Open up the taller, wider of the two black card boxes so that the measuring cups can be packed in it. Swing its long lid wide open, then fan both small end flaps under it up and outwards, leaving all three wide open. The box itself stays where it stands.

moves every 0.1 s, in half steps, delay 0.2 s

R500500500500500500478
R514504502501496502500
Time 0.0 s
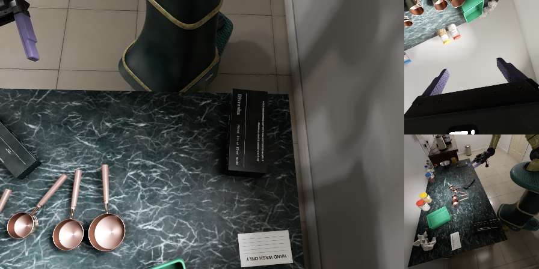C573 R425617313532522408593476526110e401537406

R536510506506492505500
R565518513511486509500
R593524518516480513500
R604530520519476516500
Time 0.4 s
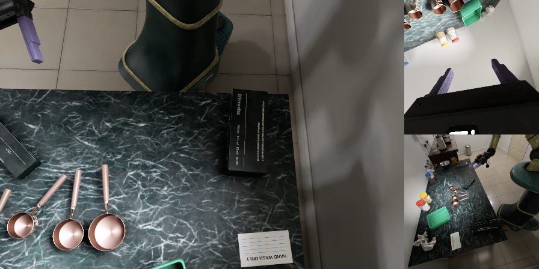C573 R433619315537528411592478531088e404535404

R607532520520474518500
R603532521520474518500
R604532523518474519500
R601532522517474520500
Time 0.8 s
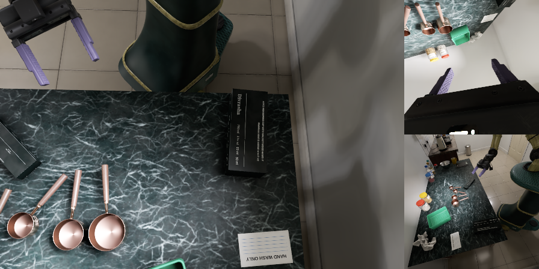C573 R458627320548547426587485547088e414530396

R595532521515474521500
R590530520515474521500
R588530521516472523500
R583530520514472524500
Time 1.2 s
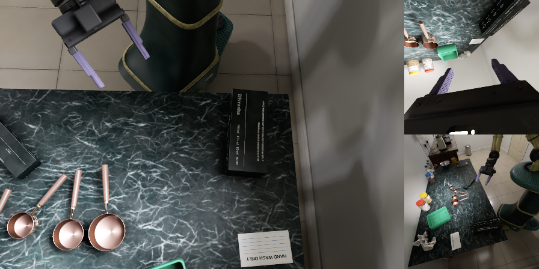C573 R477634323552561441579491560088e427527386

R579530518512474524500
R576530518510474525500
R573528517510474525500
R570528517508474526500
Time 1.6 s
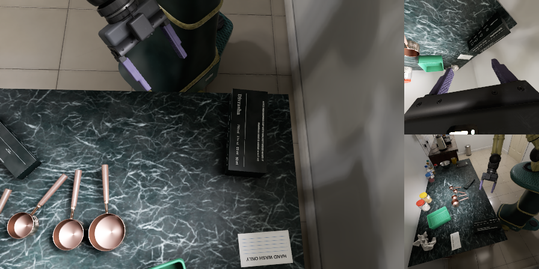C573 R494640327550575458566497575088e443526378

R565528516508474526500
R562526515507474527500
R556528514506474525500
R556528514504474527500
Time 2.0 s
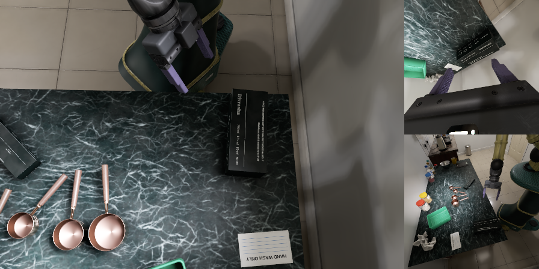C573 R509647331541587472550504586088e459527373

R551526513504474527500
R548524513502474528500
R546524510499474527500
R543524509499474527500
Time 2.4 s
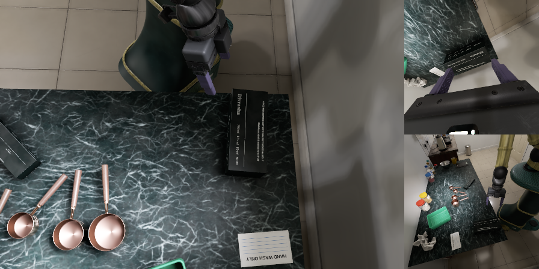C573 R521653334528594482530509595088e474530369

R540524509499476527500e573520496
R535524508497476527500
R533522506495474528500
R531522505495474528500
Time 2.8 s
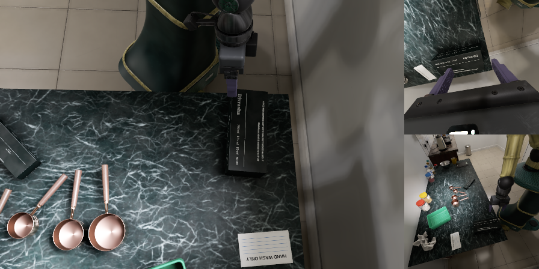C573 R530658335511598485509514599088e490534368

R527522503494474526500
R524522503493474525500
R524522503491474526500
R520520501489476527500
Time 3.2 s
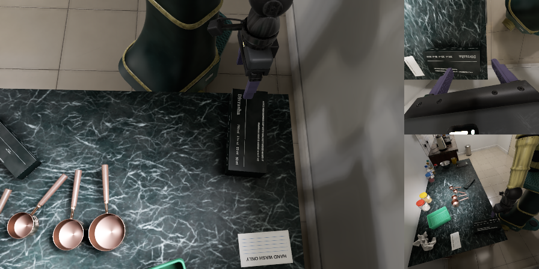C573 R536663336494598482486518597088e504540368

R517520500489476527500
R514518500488476525500
R513518498486474525500
R510518498486474525500
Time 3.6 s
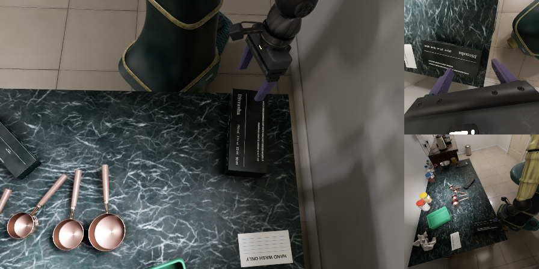C573 R540668336479594472465520591088e517546371

R508518497484476523500
R503516498485478520500
R502512496487482516500e543522526
R500508497491486511500
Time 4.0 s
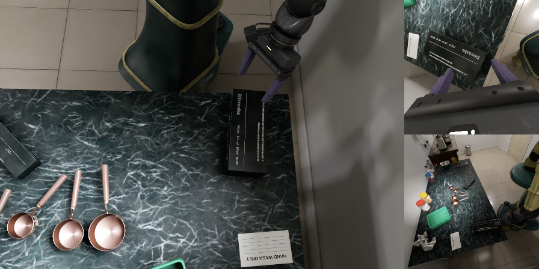C573 R541672335469584456443522580088e528552376

R499506498494490509500
R497504500495494506500
R500500500
hold
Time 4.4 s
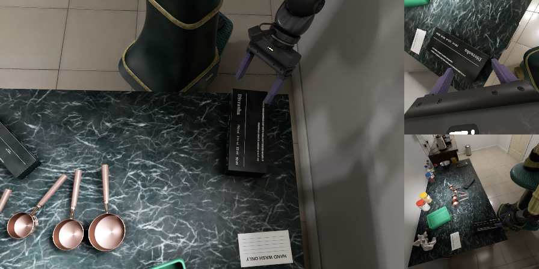C573 R541674335468580450437522575088e533555379

hold
R503502500
R508510501500502497500
R516518501500502493500
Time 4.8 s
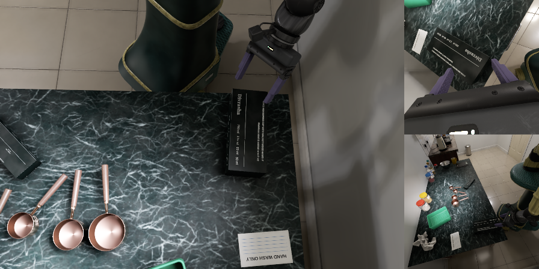C573 R542674335468580450437522575088e534555379

R514524502500502493500
R508526501501502494500
R504522495501500494500
R500516490499500496500
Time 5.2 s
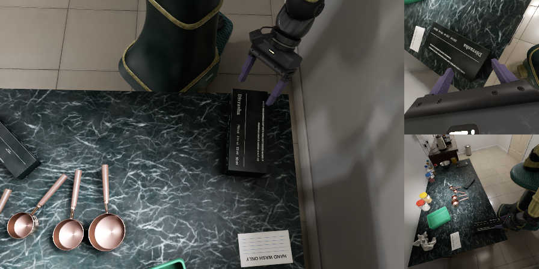C573 R544678335471582450440524576088e535559378

R498510487
R499504484501500504500
R498502487502500513500
R500502493502500520500
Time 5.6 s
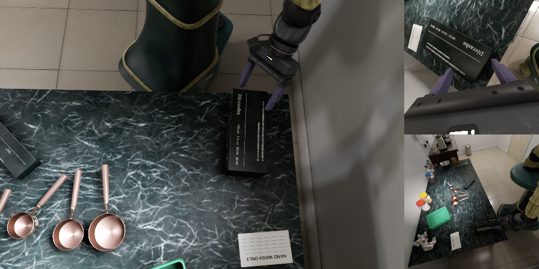C573 R544681332471582450440525576088e535561377

R499508498501498519500
R497514500499498513500
R496518501500500507500
R494522502
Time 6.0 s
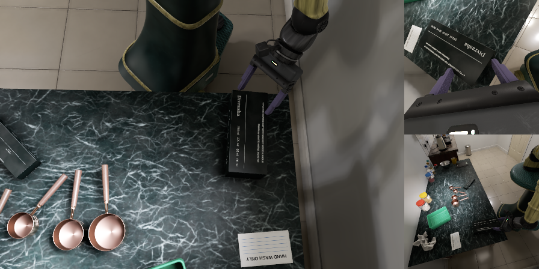C573 R544682331461577450437517575089e537566376

hold
R491518501
hold
R490516502
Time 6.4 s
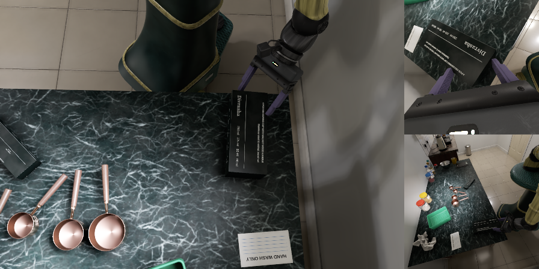C573 R545683331461577449437518575089e539568376

R491514501
R494504502507502503500
R498494501
R500488500504502499500e493486500
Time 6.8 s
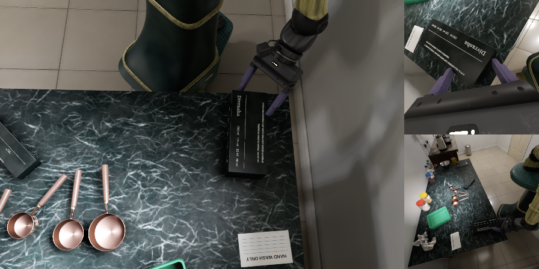C573 R544683331461577449437518575089e538567376

R498484501503502493500
R497488502501500492500
R493494500500500493500
R494502499500500497500
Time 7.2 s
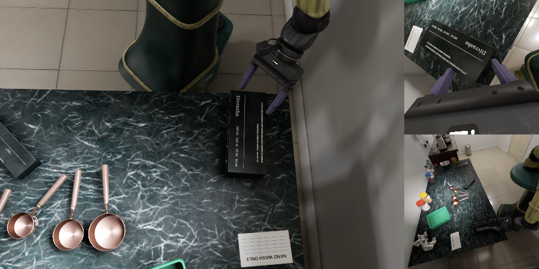C573 R544681332464579451438519576088e537564376

R499506498501500504500
R499510498501500509500
R497516500501500509500
R497518500499500506500
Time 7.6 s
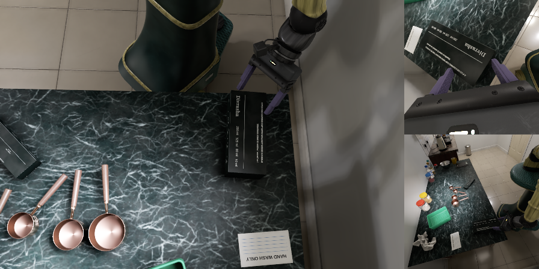C573 R543682331462578451437516576088e537565376

R494522502
hold
hold
R492516503
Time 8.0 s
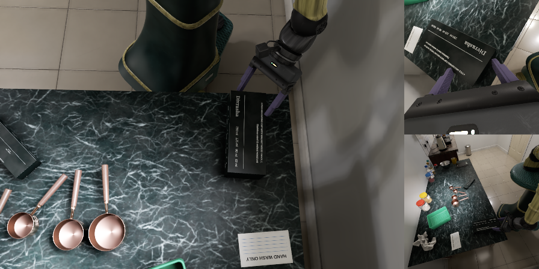C573 R544683331461577449437518575089e539567376

hold
R492514503508500504509
R495508503
R500498500506502501500
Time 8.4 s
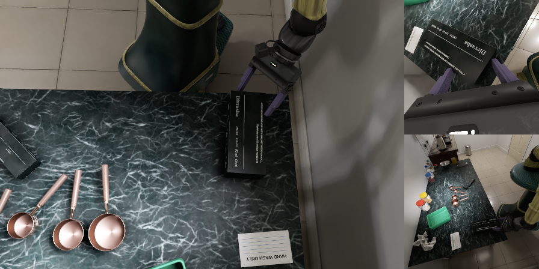C573 R543684331461577450436517575099e539568376

R504486502503502498500
R501482504501500494500
R498482504499500488500
R497482502499500484500
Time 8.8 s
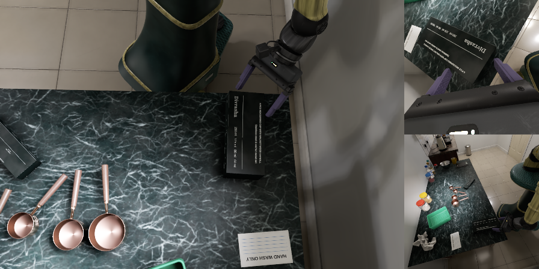C573 R544682332462579451437517576099e537565376

R495490503500500490500
hold
R501500502
hold
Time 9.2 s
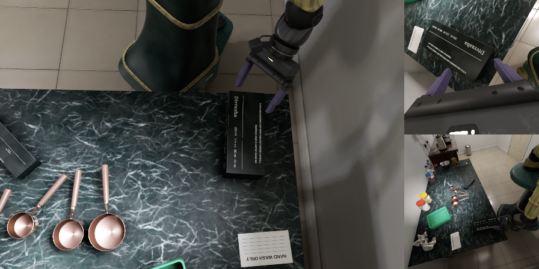C573 R543680332468581450439522576099e535561377

hold
hold
R496502501498498494490
R491502501499496491500
R490502500500498493500e500492507
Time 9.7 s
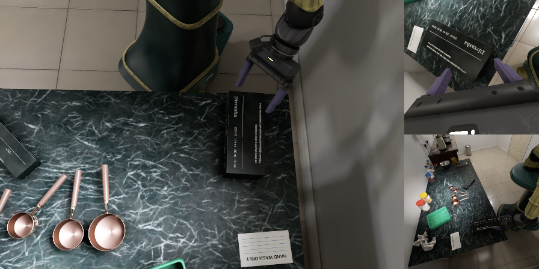C573 R543680332470581450438524575093e535561377

R492504496501500494500
R499504491
R498502487501500504500
R499502488499500516500
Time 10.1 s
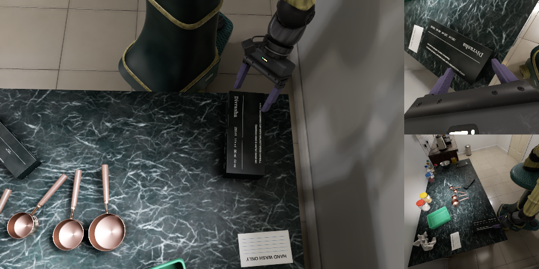C573 R542681332474582450439526575089e535560377

R500504493500500522500
R499510498501500519500
R496514501501500512500
R497518502
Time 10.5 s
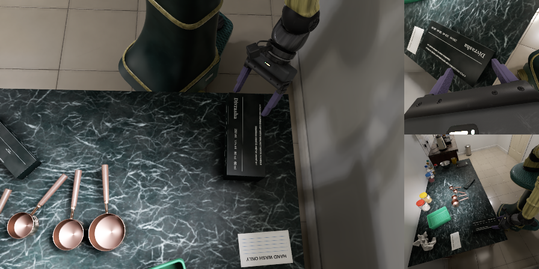C573 R541682330465579450436518575089e536565376

R496524501
R494524502
hold
R494522502508500504500
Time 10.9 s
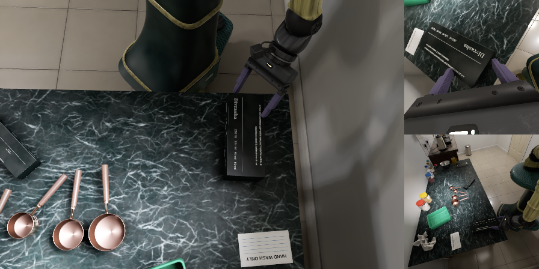C573 R541683330463577448436520574089e538566377

hold
hold
R494524502509496506500
R493526500507492507500
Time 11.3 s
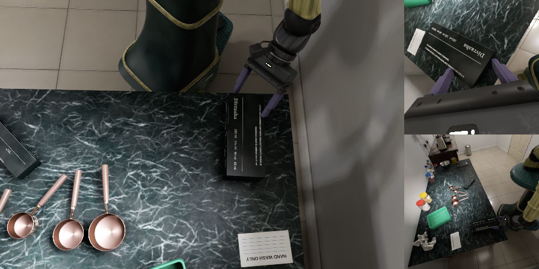C573 R541683330463576447436520574089e538566377

R493524500508492511500
R494524499510494515500
R493524500512496514500
R492524499511494512500
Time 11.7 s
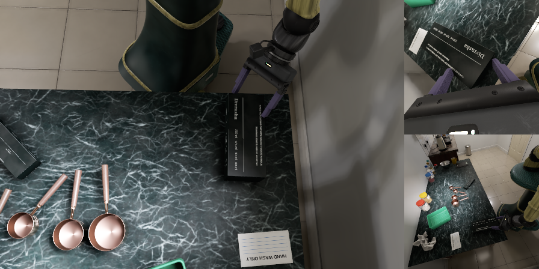C573 R541682329462574445433519572091e539567378

R490524500511494512500
R490524500
R490524500512496511500
R490524500512496511500
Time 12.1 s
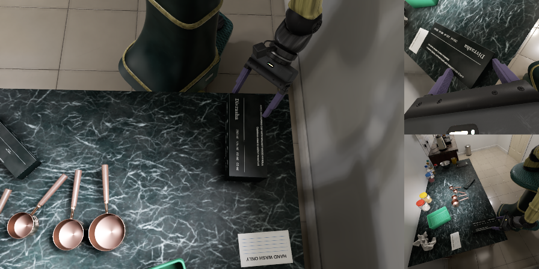C573 R541682329461573444431517571091e540568378

R490524500511496512500
hold
R488524501512496511500
hold
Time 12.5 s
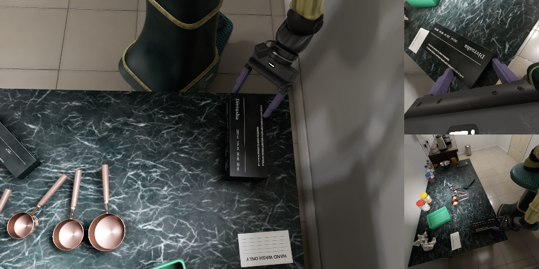C573 R541682329459572444431516570091e540568378

R490524500512496511506
hold
R490524500512496511500
hold
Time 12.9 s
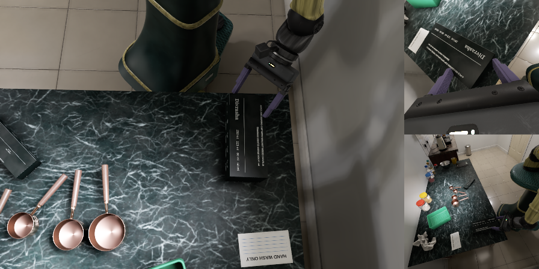C573 R541682329459572444430514570092e540568378

R488524501511496512500
hold
R488524501512496511500
R488524501512496511500
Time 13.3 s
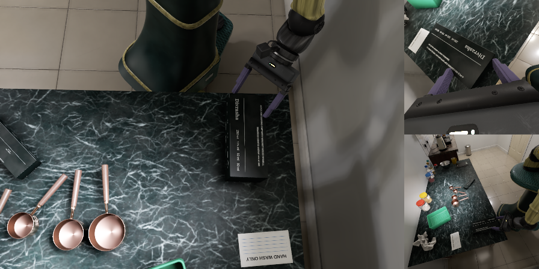C573 R541682329457571443430513570092e541569378

R487522502512496511500
R486522500512496514500
R486522500512496514500
R487522502512498514500
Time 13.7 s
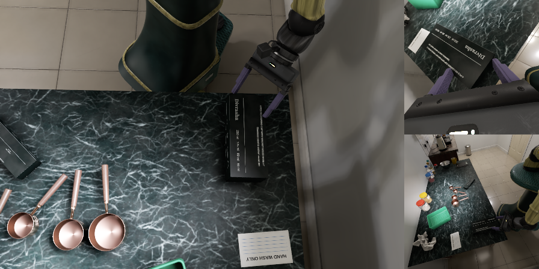C573 R541682329457570443428512569092e541569378

R485522503513498515500
R485522503514498517500
R490522502513498518500
R492520503512498521500
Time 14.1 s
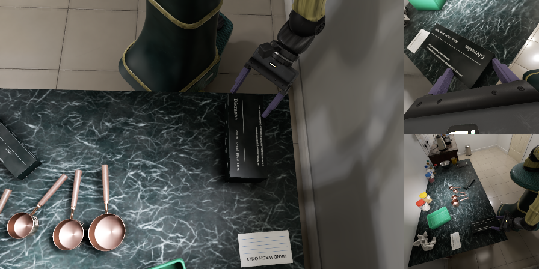C573 R540681329453568443428508569091e541570378

R492516503513498522500
R494514502513500525500
R497508502513500530500
R500504503513500532500
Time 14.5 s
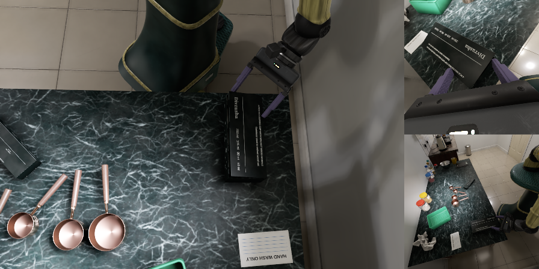C573 R540679329443561444428496569089e543573378

R501500502511500529500
R504498502508498526500
R504494502507500517510e510516508
R505490504504500509500
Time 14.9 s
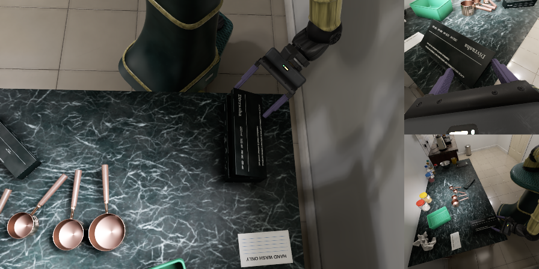C573 R541677329432551447430479569088e545580379

R510486510503500505497
R517484520501500502500e498492501
R521484527e496492498
R518488526e498492501
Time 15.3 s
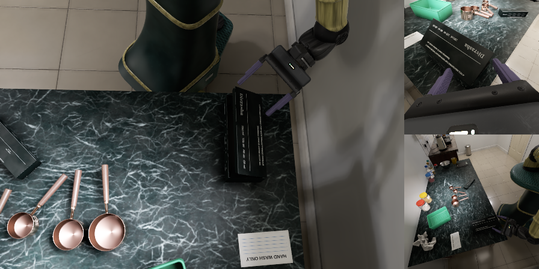C573 R543675331431550448431476569088e546580380

R510494515
hold
hold
hold
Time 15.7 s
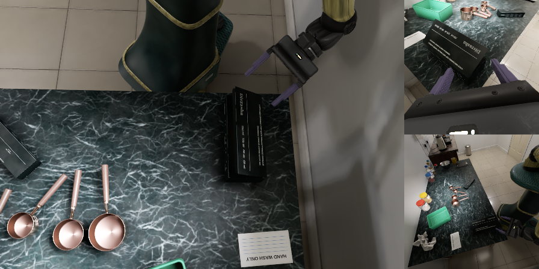C573 R546673335431550448431476568088e546579380

R493490500500496493462
R486480498500490486500
R477470492498484477500
R474468487498482472500
R470470482498480470500
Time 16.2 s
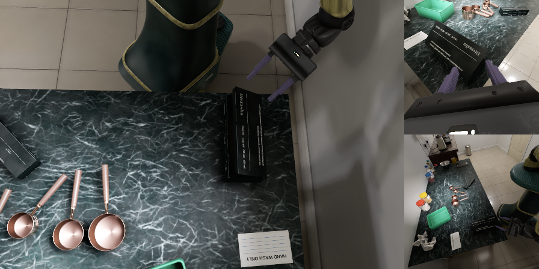C573 R543669334440556443424484563050e542569380

R467476477498480470500
R466480472498480470500
R468486469498480470500
R470492467498480470500
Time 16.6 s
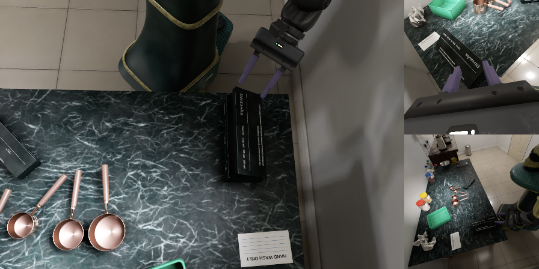C573 R537664329461565435415502553050e532552380

R470496467498480470500
R474500467498480470500
R479504466498478470500
R484506467498478470500
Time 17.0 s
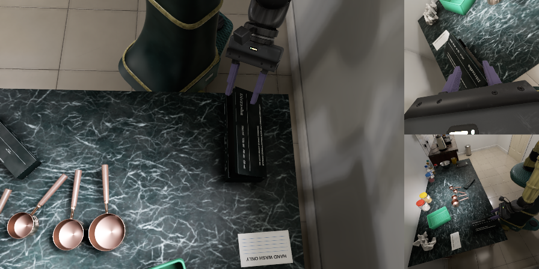C573 R530662322487569429411523539050e520546373

R488510469498478470500
R492514471497478468500
R498514472497478468500
R502516474497478468500
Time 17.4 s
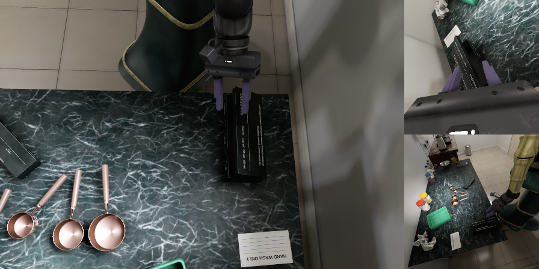C573 R527664315514568428414544524050e502549360

R506518477497478468500
R509520481497478468500
R514522485495478469500
R518522487497484478500
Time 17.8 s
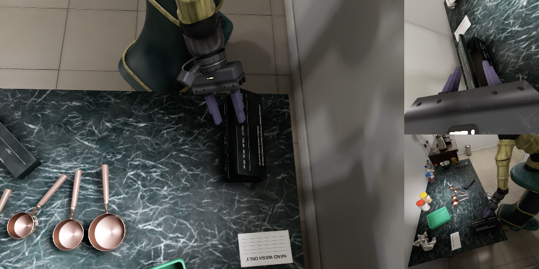C573 R527667309541559431424564510050e482558348

R522522490498490487500
R523522494498494494500
R519518496
R512510499
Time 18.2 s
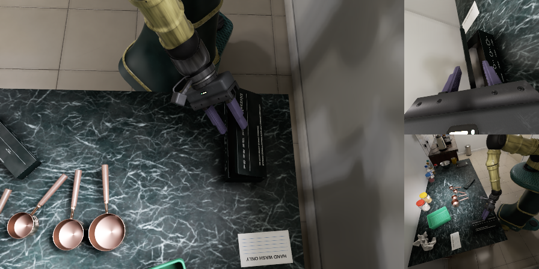C573 R531673307556551435434575501050e476568343

hold
hold
hold
Re489504498
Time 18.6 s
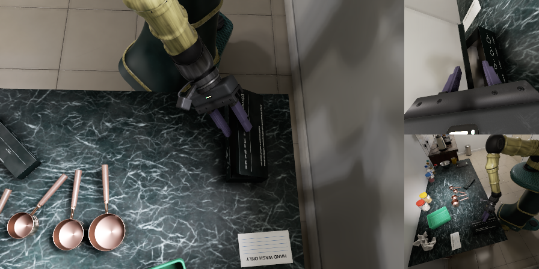C573 R533674307556550435434575500049e477570343

R501504502502500499500e463516492
Re440526488
R501504502e436532489
Re435536491
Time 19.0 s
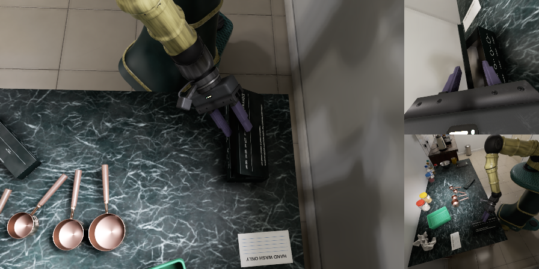C573 R533674306557550435434575501049e470573341

R502504503e432540494
R502504503e433544495
Re437546497
R502504503502498499500e444548500
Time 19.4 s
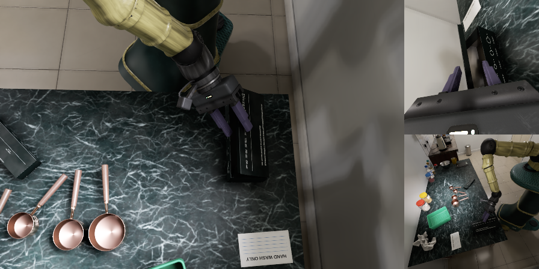C573 R533673306556550434434575501049e456580340

R504504502502498499468e452544502
R507504503e478528500
R510502500502500503500e502508499
R510494500500500507500e523484498
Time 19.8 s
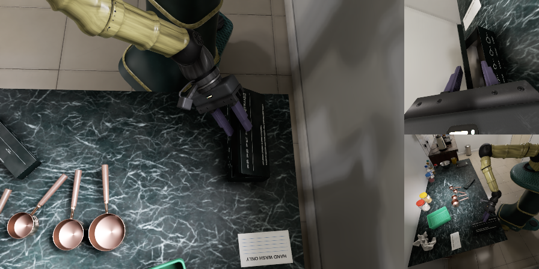C573 R533674307556551435434575501022e447588340

R504492499499502513500e533464499
R504488499499502520500
R507486500499502527500
R509482499497502534500
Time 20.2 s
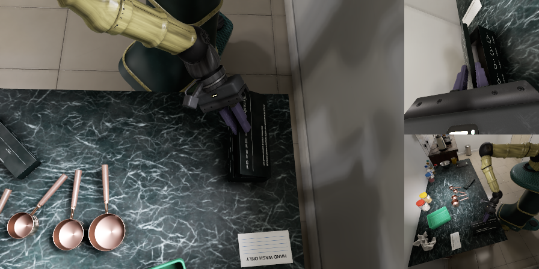C573 R535672307551556434427568501018e454581340

R513480498497500538500
R515480497499500540500
R515480497497502538500
R518482497497502538500
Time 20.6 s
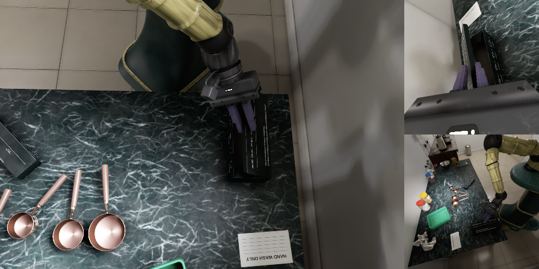C573 R538668306532568433410543501019e475565344

R519484499497502538500
R522486500497500538500e593472542
R523486498496500539500e587482541
R522488497496500539500e584492539
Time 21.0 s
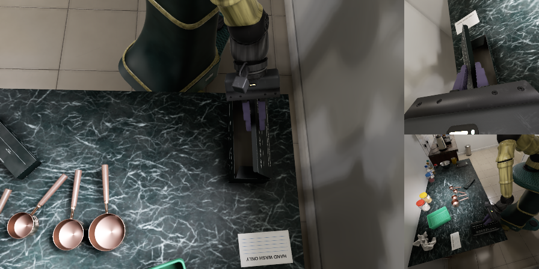C573 R543665306511573432401516501019e496556353

R523490498497500538500e577502537
R523494498497500538500e568512531
R523496498497500538500e563524524
R525498497497500538500e558530520
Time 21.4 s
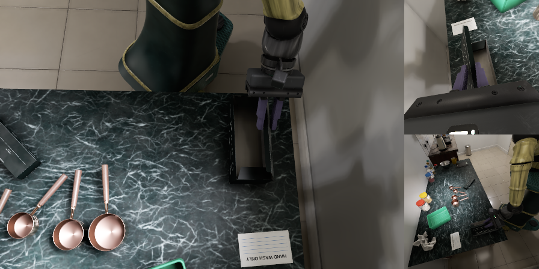C573 R547663306493572431400491501019e512555361

R526502499499500540500e555540515
R523506498499500540500
R522510500500500539500
R520512498500500539497
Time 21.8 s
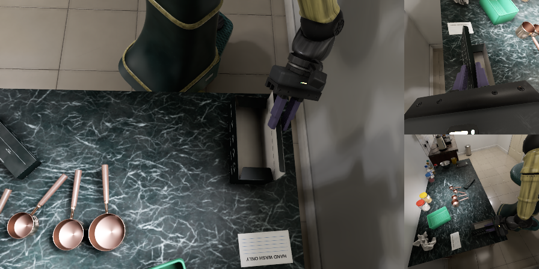C573 R553662306472567431407462501020e524563365

R520516498499500540500
R520522498499500540500
R522528497500500534500
R525534497499500527500
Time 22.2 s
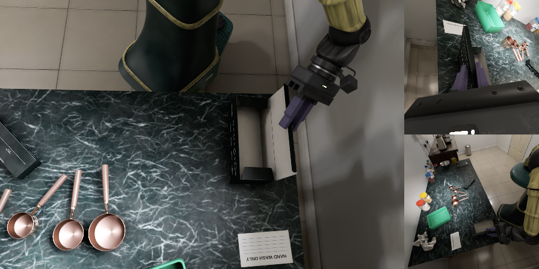C573 R558663307454556431422437501020e535576368

R527524496498500518500
R518514502
hold
hold
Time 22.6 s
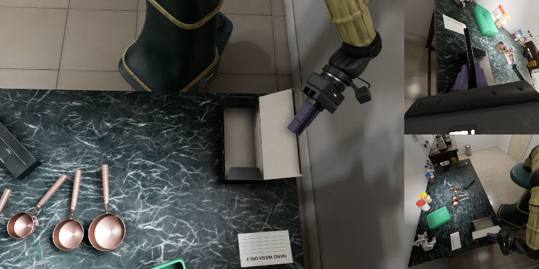C573 R563669306445549432432426501017e541590371

hold
R507506500498500501500
R513512501500498503500
R513514501
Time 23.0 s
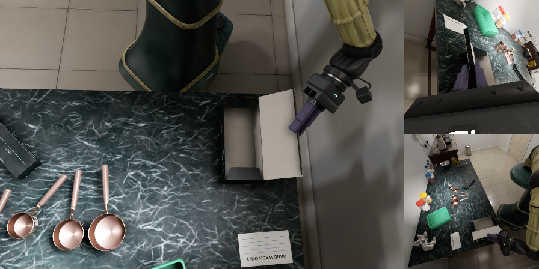C573 R564670306445549432433426501017e542591371

R510510500
hold
hold
R500500500
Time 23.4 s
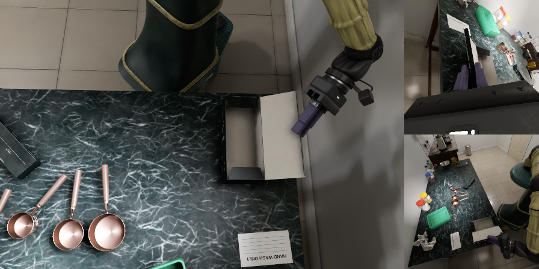C573 R566672306446549431433426500017e543595372

hold
R503498500
R510488500497500500500
R522476500
R536462499
R539458500500500497500
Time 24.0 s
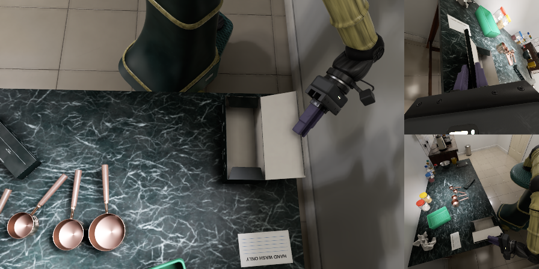C573 R567671306446548431433426501017e544595373

R519462499501500484500
R493472500504502471500
R476478500504502463500
R471486501504502463500
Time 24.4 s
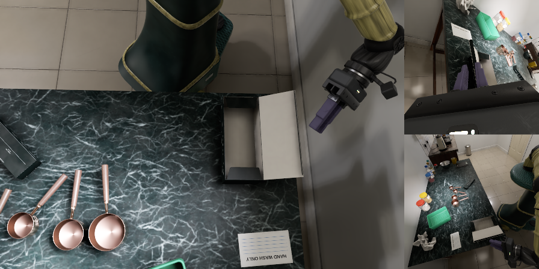C573 R572662306451555432425434501017e542587372

R468490500505502462500
R464496501505500462500
R458500500505500462500
R458506500505502462500
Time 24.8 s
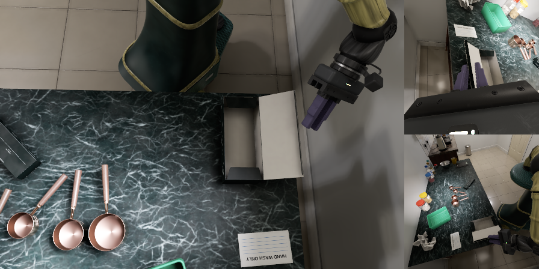C573 R566659306469567433409458500017e530569367

R457510498505502462500
R453514496506502464500e445458485
R451520496505502465500e446468482
R450524498504500463500
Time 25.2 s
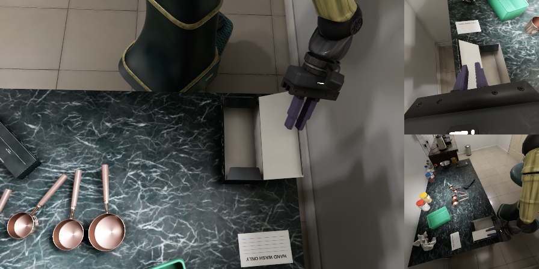C573 R558661306486575435402482500017e517558363

R449530497505500462500
R449534494506502464500
R459530494505502469500
R471524496503500476500
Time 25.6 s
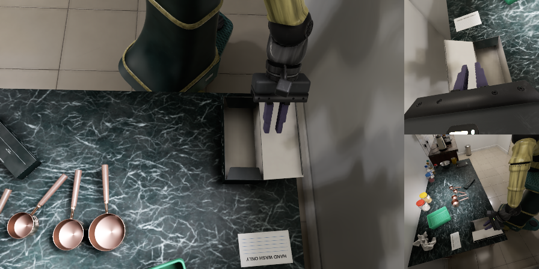C573 R547667305507577437400510501017e502556355

R484512499500500486500
R494504499
R502500499500500500500
hold
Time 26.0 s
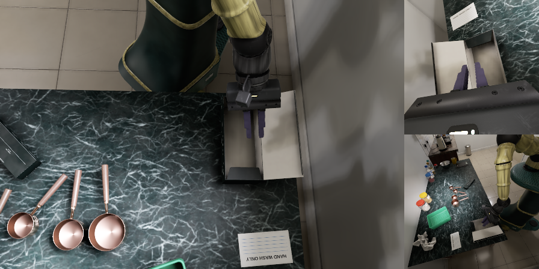C573 R541671304518576438403525502017e492560350

hold
R495506493500500500483
R494514487
R489524481
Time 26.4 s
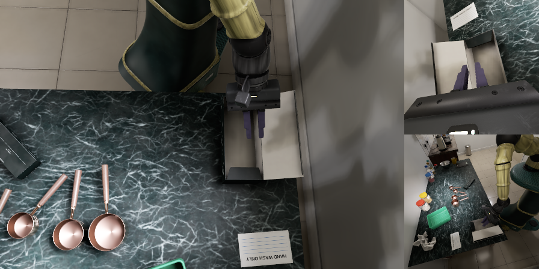C573 R541671303518576438403524502016e492560349

R488528476
R486532473
R486534473
R487530475
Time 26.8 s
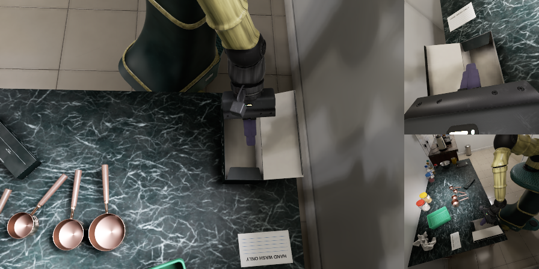C573 R539676299518576438403524502000e490566346

R491524480
R495530482
R498534477
R501526477
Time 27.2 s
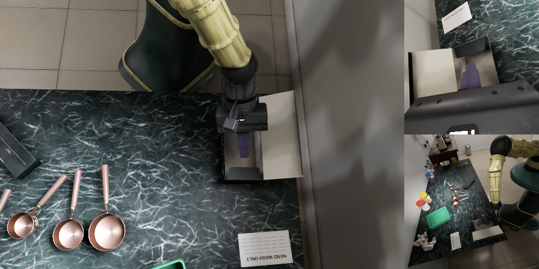C573 R536684293518576438403524502000e489573344

R501508480500498500500
R499490488
R500476493500500500500
R500470493
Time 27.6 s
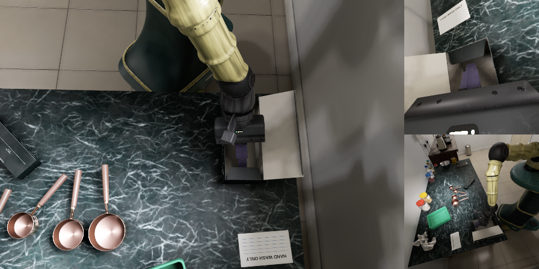C573 R536687289518576438403524501000e489576343

R500470493
R500470490
R501472487
R499476481
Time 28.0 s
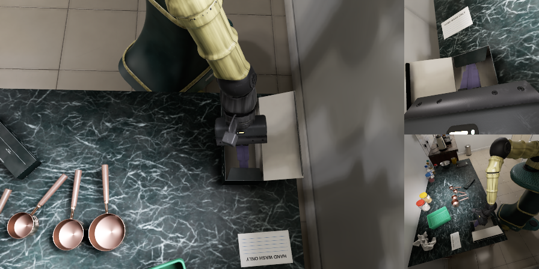C573 R536681287518576438403524501000e490570345

R498484477
R499492474
R502496474
R501502480
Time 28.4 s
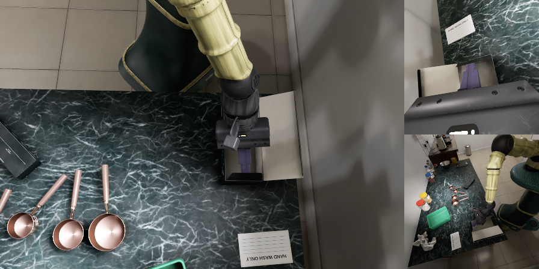C573 R536677282518576438403524501000e491568346

R501506484
R499508488
R500508493
R500498500
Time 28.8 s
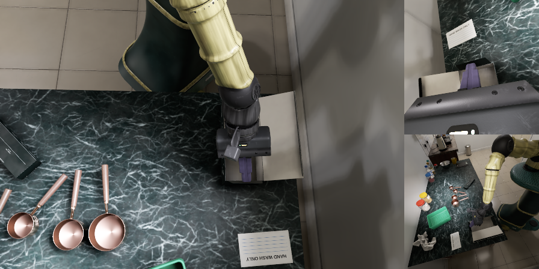C573 R536678278518576438403524501000e492570345

R500486510
R499474523
R499470530
R500480522
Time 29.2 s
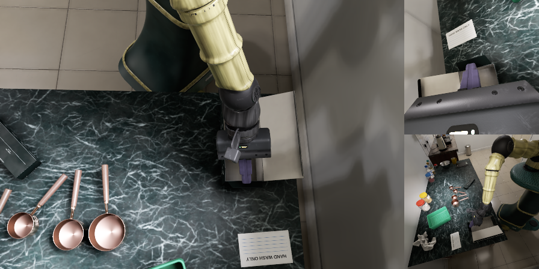C573 R536676280518576438403524501000e491567346

hold
hold
hold
R501498512507498500500
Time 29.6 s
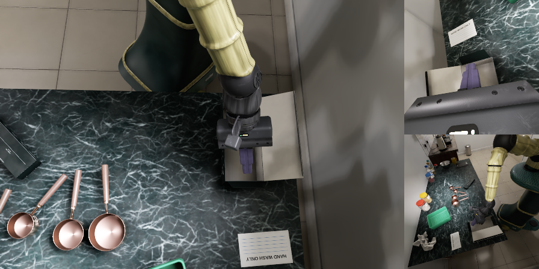C573 R536673283518576438403524501000e491565347

R500500524517496500500
R499502537526496502500
R499504547531494503500
R501502543530494501500
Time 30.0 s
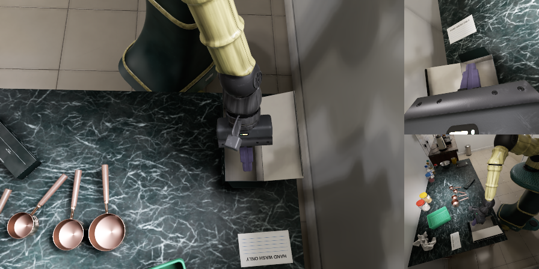C573 R536674287519582445403524501000e494561350

R503500532524494500500
R501498526520496501500
R498502533523496501500
R497506541531494503500
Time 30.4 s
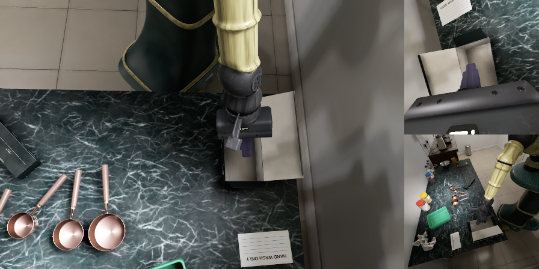C573 R537675296522592466403524502000e513557360

R498508546536492502500
R499510544538492503500
R497510541538492503500
R497510541537492501500
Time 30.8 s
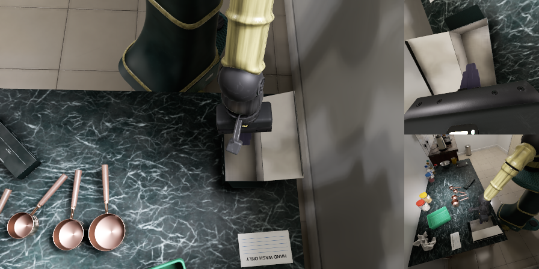C573 R537676305522597491403523502000e520561362

R500512539537492501500
R498512536537492501500
R498512533536492502500
R499514530536492502500
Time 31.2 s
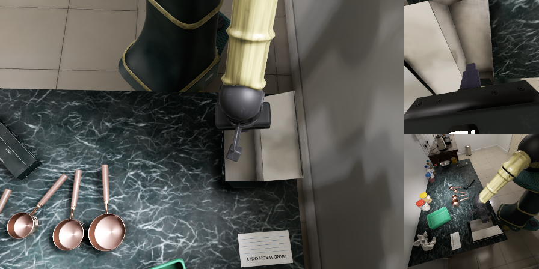C573 R537679313521596520402521502000e520569359

R499514527534492500500
R500512522529494499500e493554480
R499516520519496499500
R502528523
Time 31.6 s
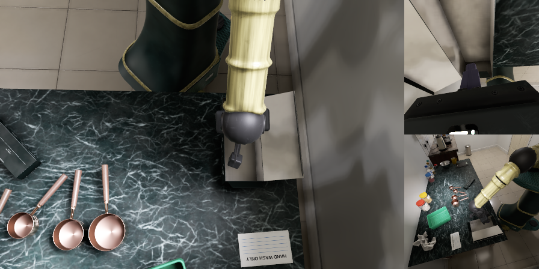C573 R536681319519589542402521501000e518580354

R500530524
R499518523500500500500
R500500517
R500482510
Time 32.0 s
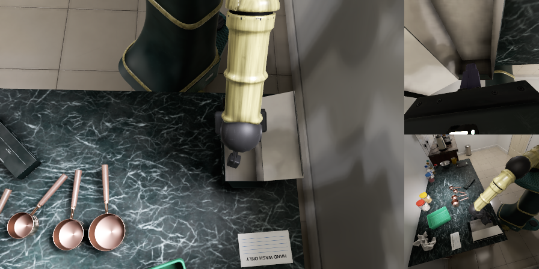C573 R537687323519586547402521501000e519583353

R500472507
R499470506
R500470507
R501472512
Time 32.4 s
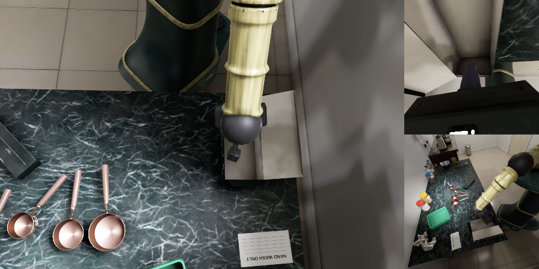C573 R537682326519586547402521501000e519578355

R500474517
R500480522
R502486523
R501494526e512486514
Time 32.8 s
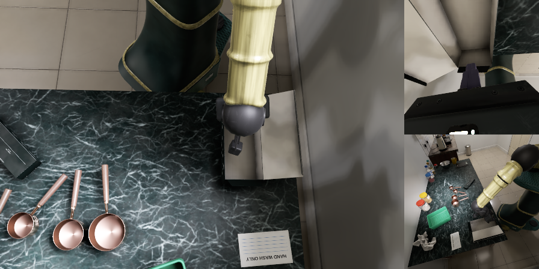C573 R537677329519586547402521501000e520571358

R500500524
R499506520
R500506514
R500506510
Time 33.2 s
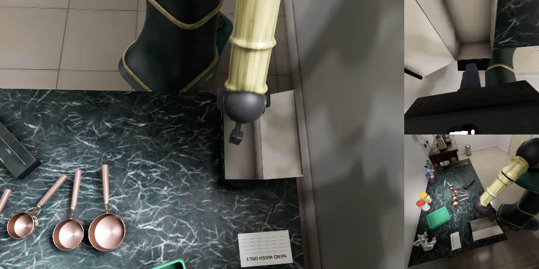C573 R537677334519586547402521501000e522569360

R500502503
R499494496
R499482484
R499472471
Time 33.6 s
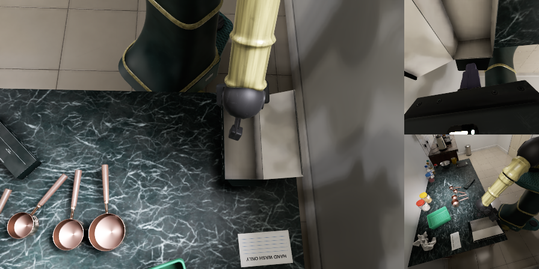C573 R537678336519586547402521501000e522569360

R501474473
R501486487
hold
hold
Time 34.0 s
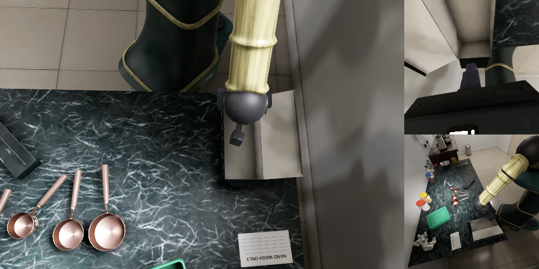C573 R537673331519586547402521501000e520568359

hold
R499486498493502500540
R499468498486504500540
R498450501477504499540
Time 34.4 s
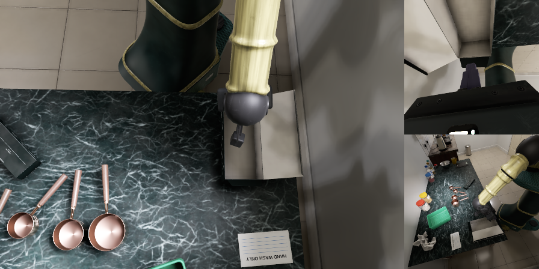C573 R537672330519587545402521501003e520566360

R497438502471506501540e502416555
R492434506468508500540e500414563
R490436510468506500540
R485440513468506500527
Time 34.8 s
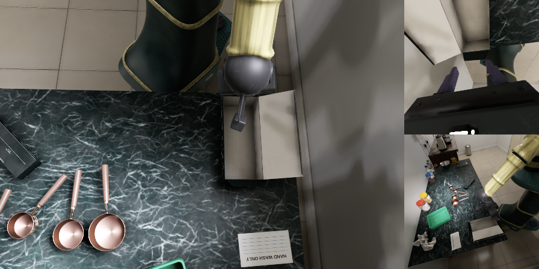C573 R535657331521595523402521502093e520549371

R484444516468506500500
R480446524470506502500
R479450527471506501500
R481458525476506500500
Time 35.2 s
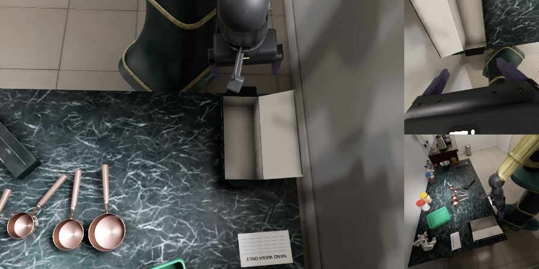C573 R532647335521598501402521501110e515531386

R482468523480504499500
R485478518486502500500
R489486512491502501500
R496494508496502501500
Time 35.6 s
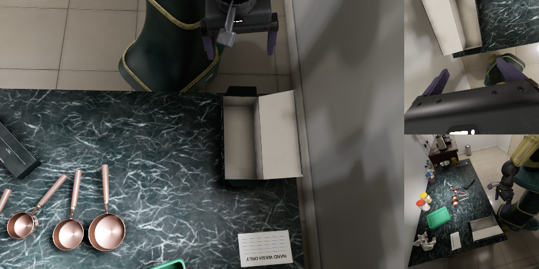C573 R528639340521597485402521501110e508521397

R500498503
hold
hold
hold
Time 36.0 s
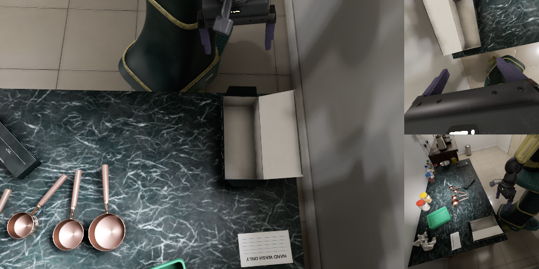C573 R527638341520596483402521502110e508520398

hold
hold
hold
hold
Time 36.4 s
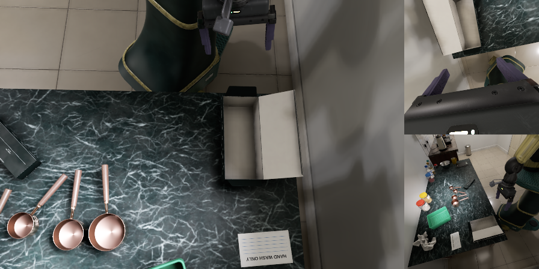C573 R527638341520597483402521502110e508520398

hold
hold
hold
hold
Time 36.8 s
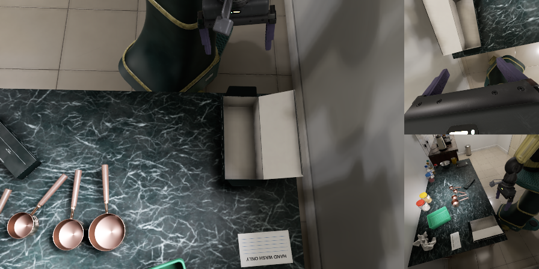C573 R527638341520597483402521502110e508520398

done
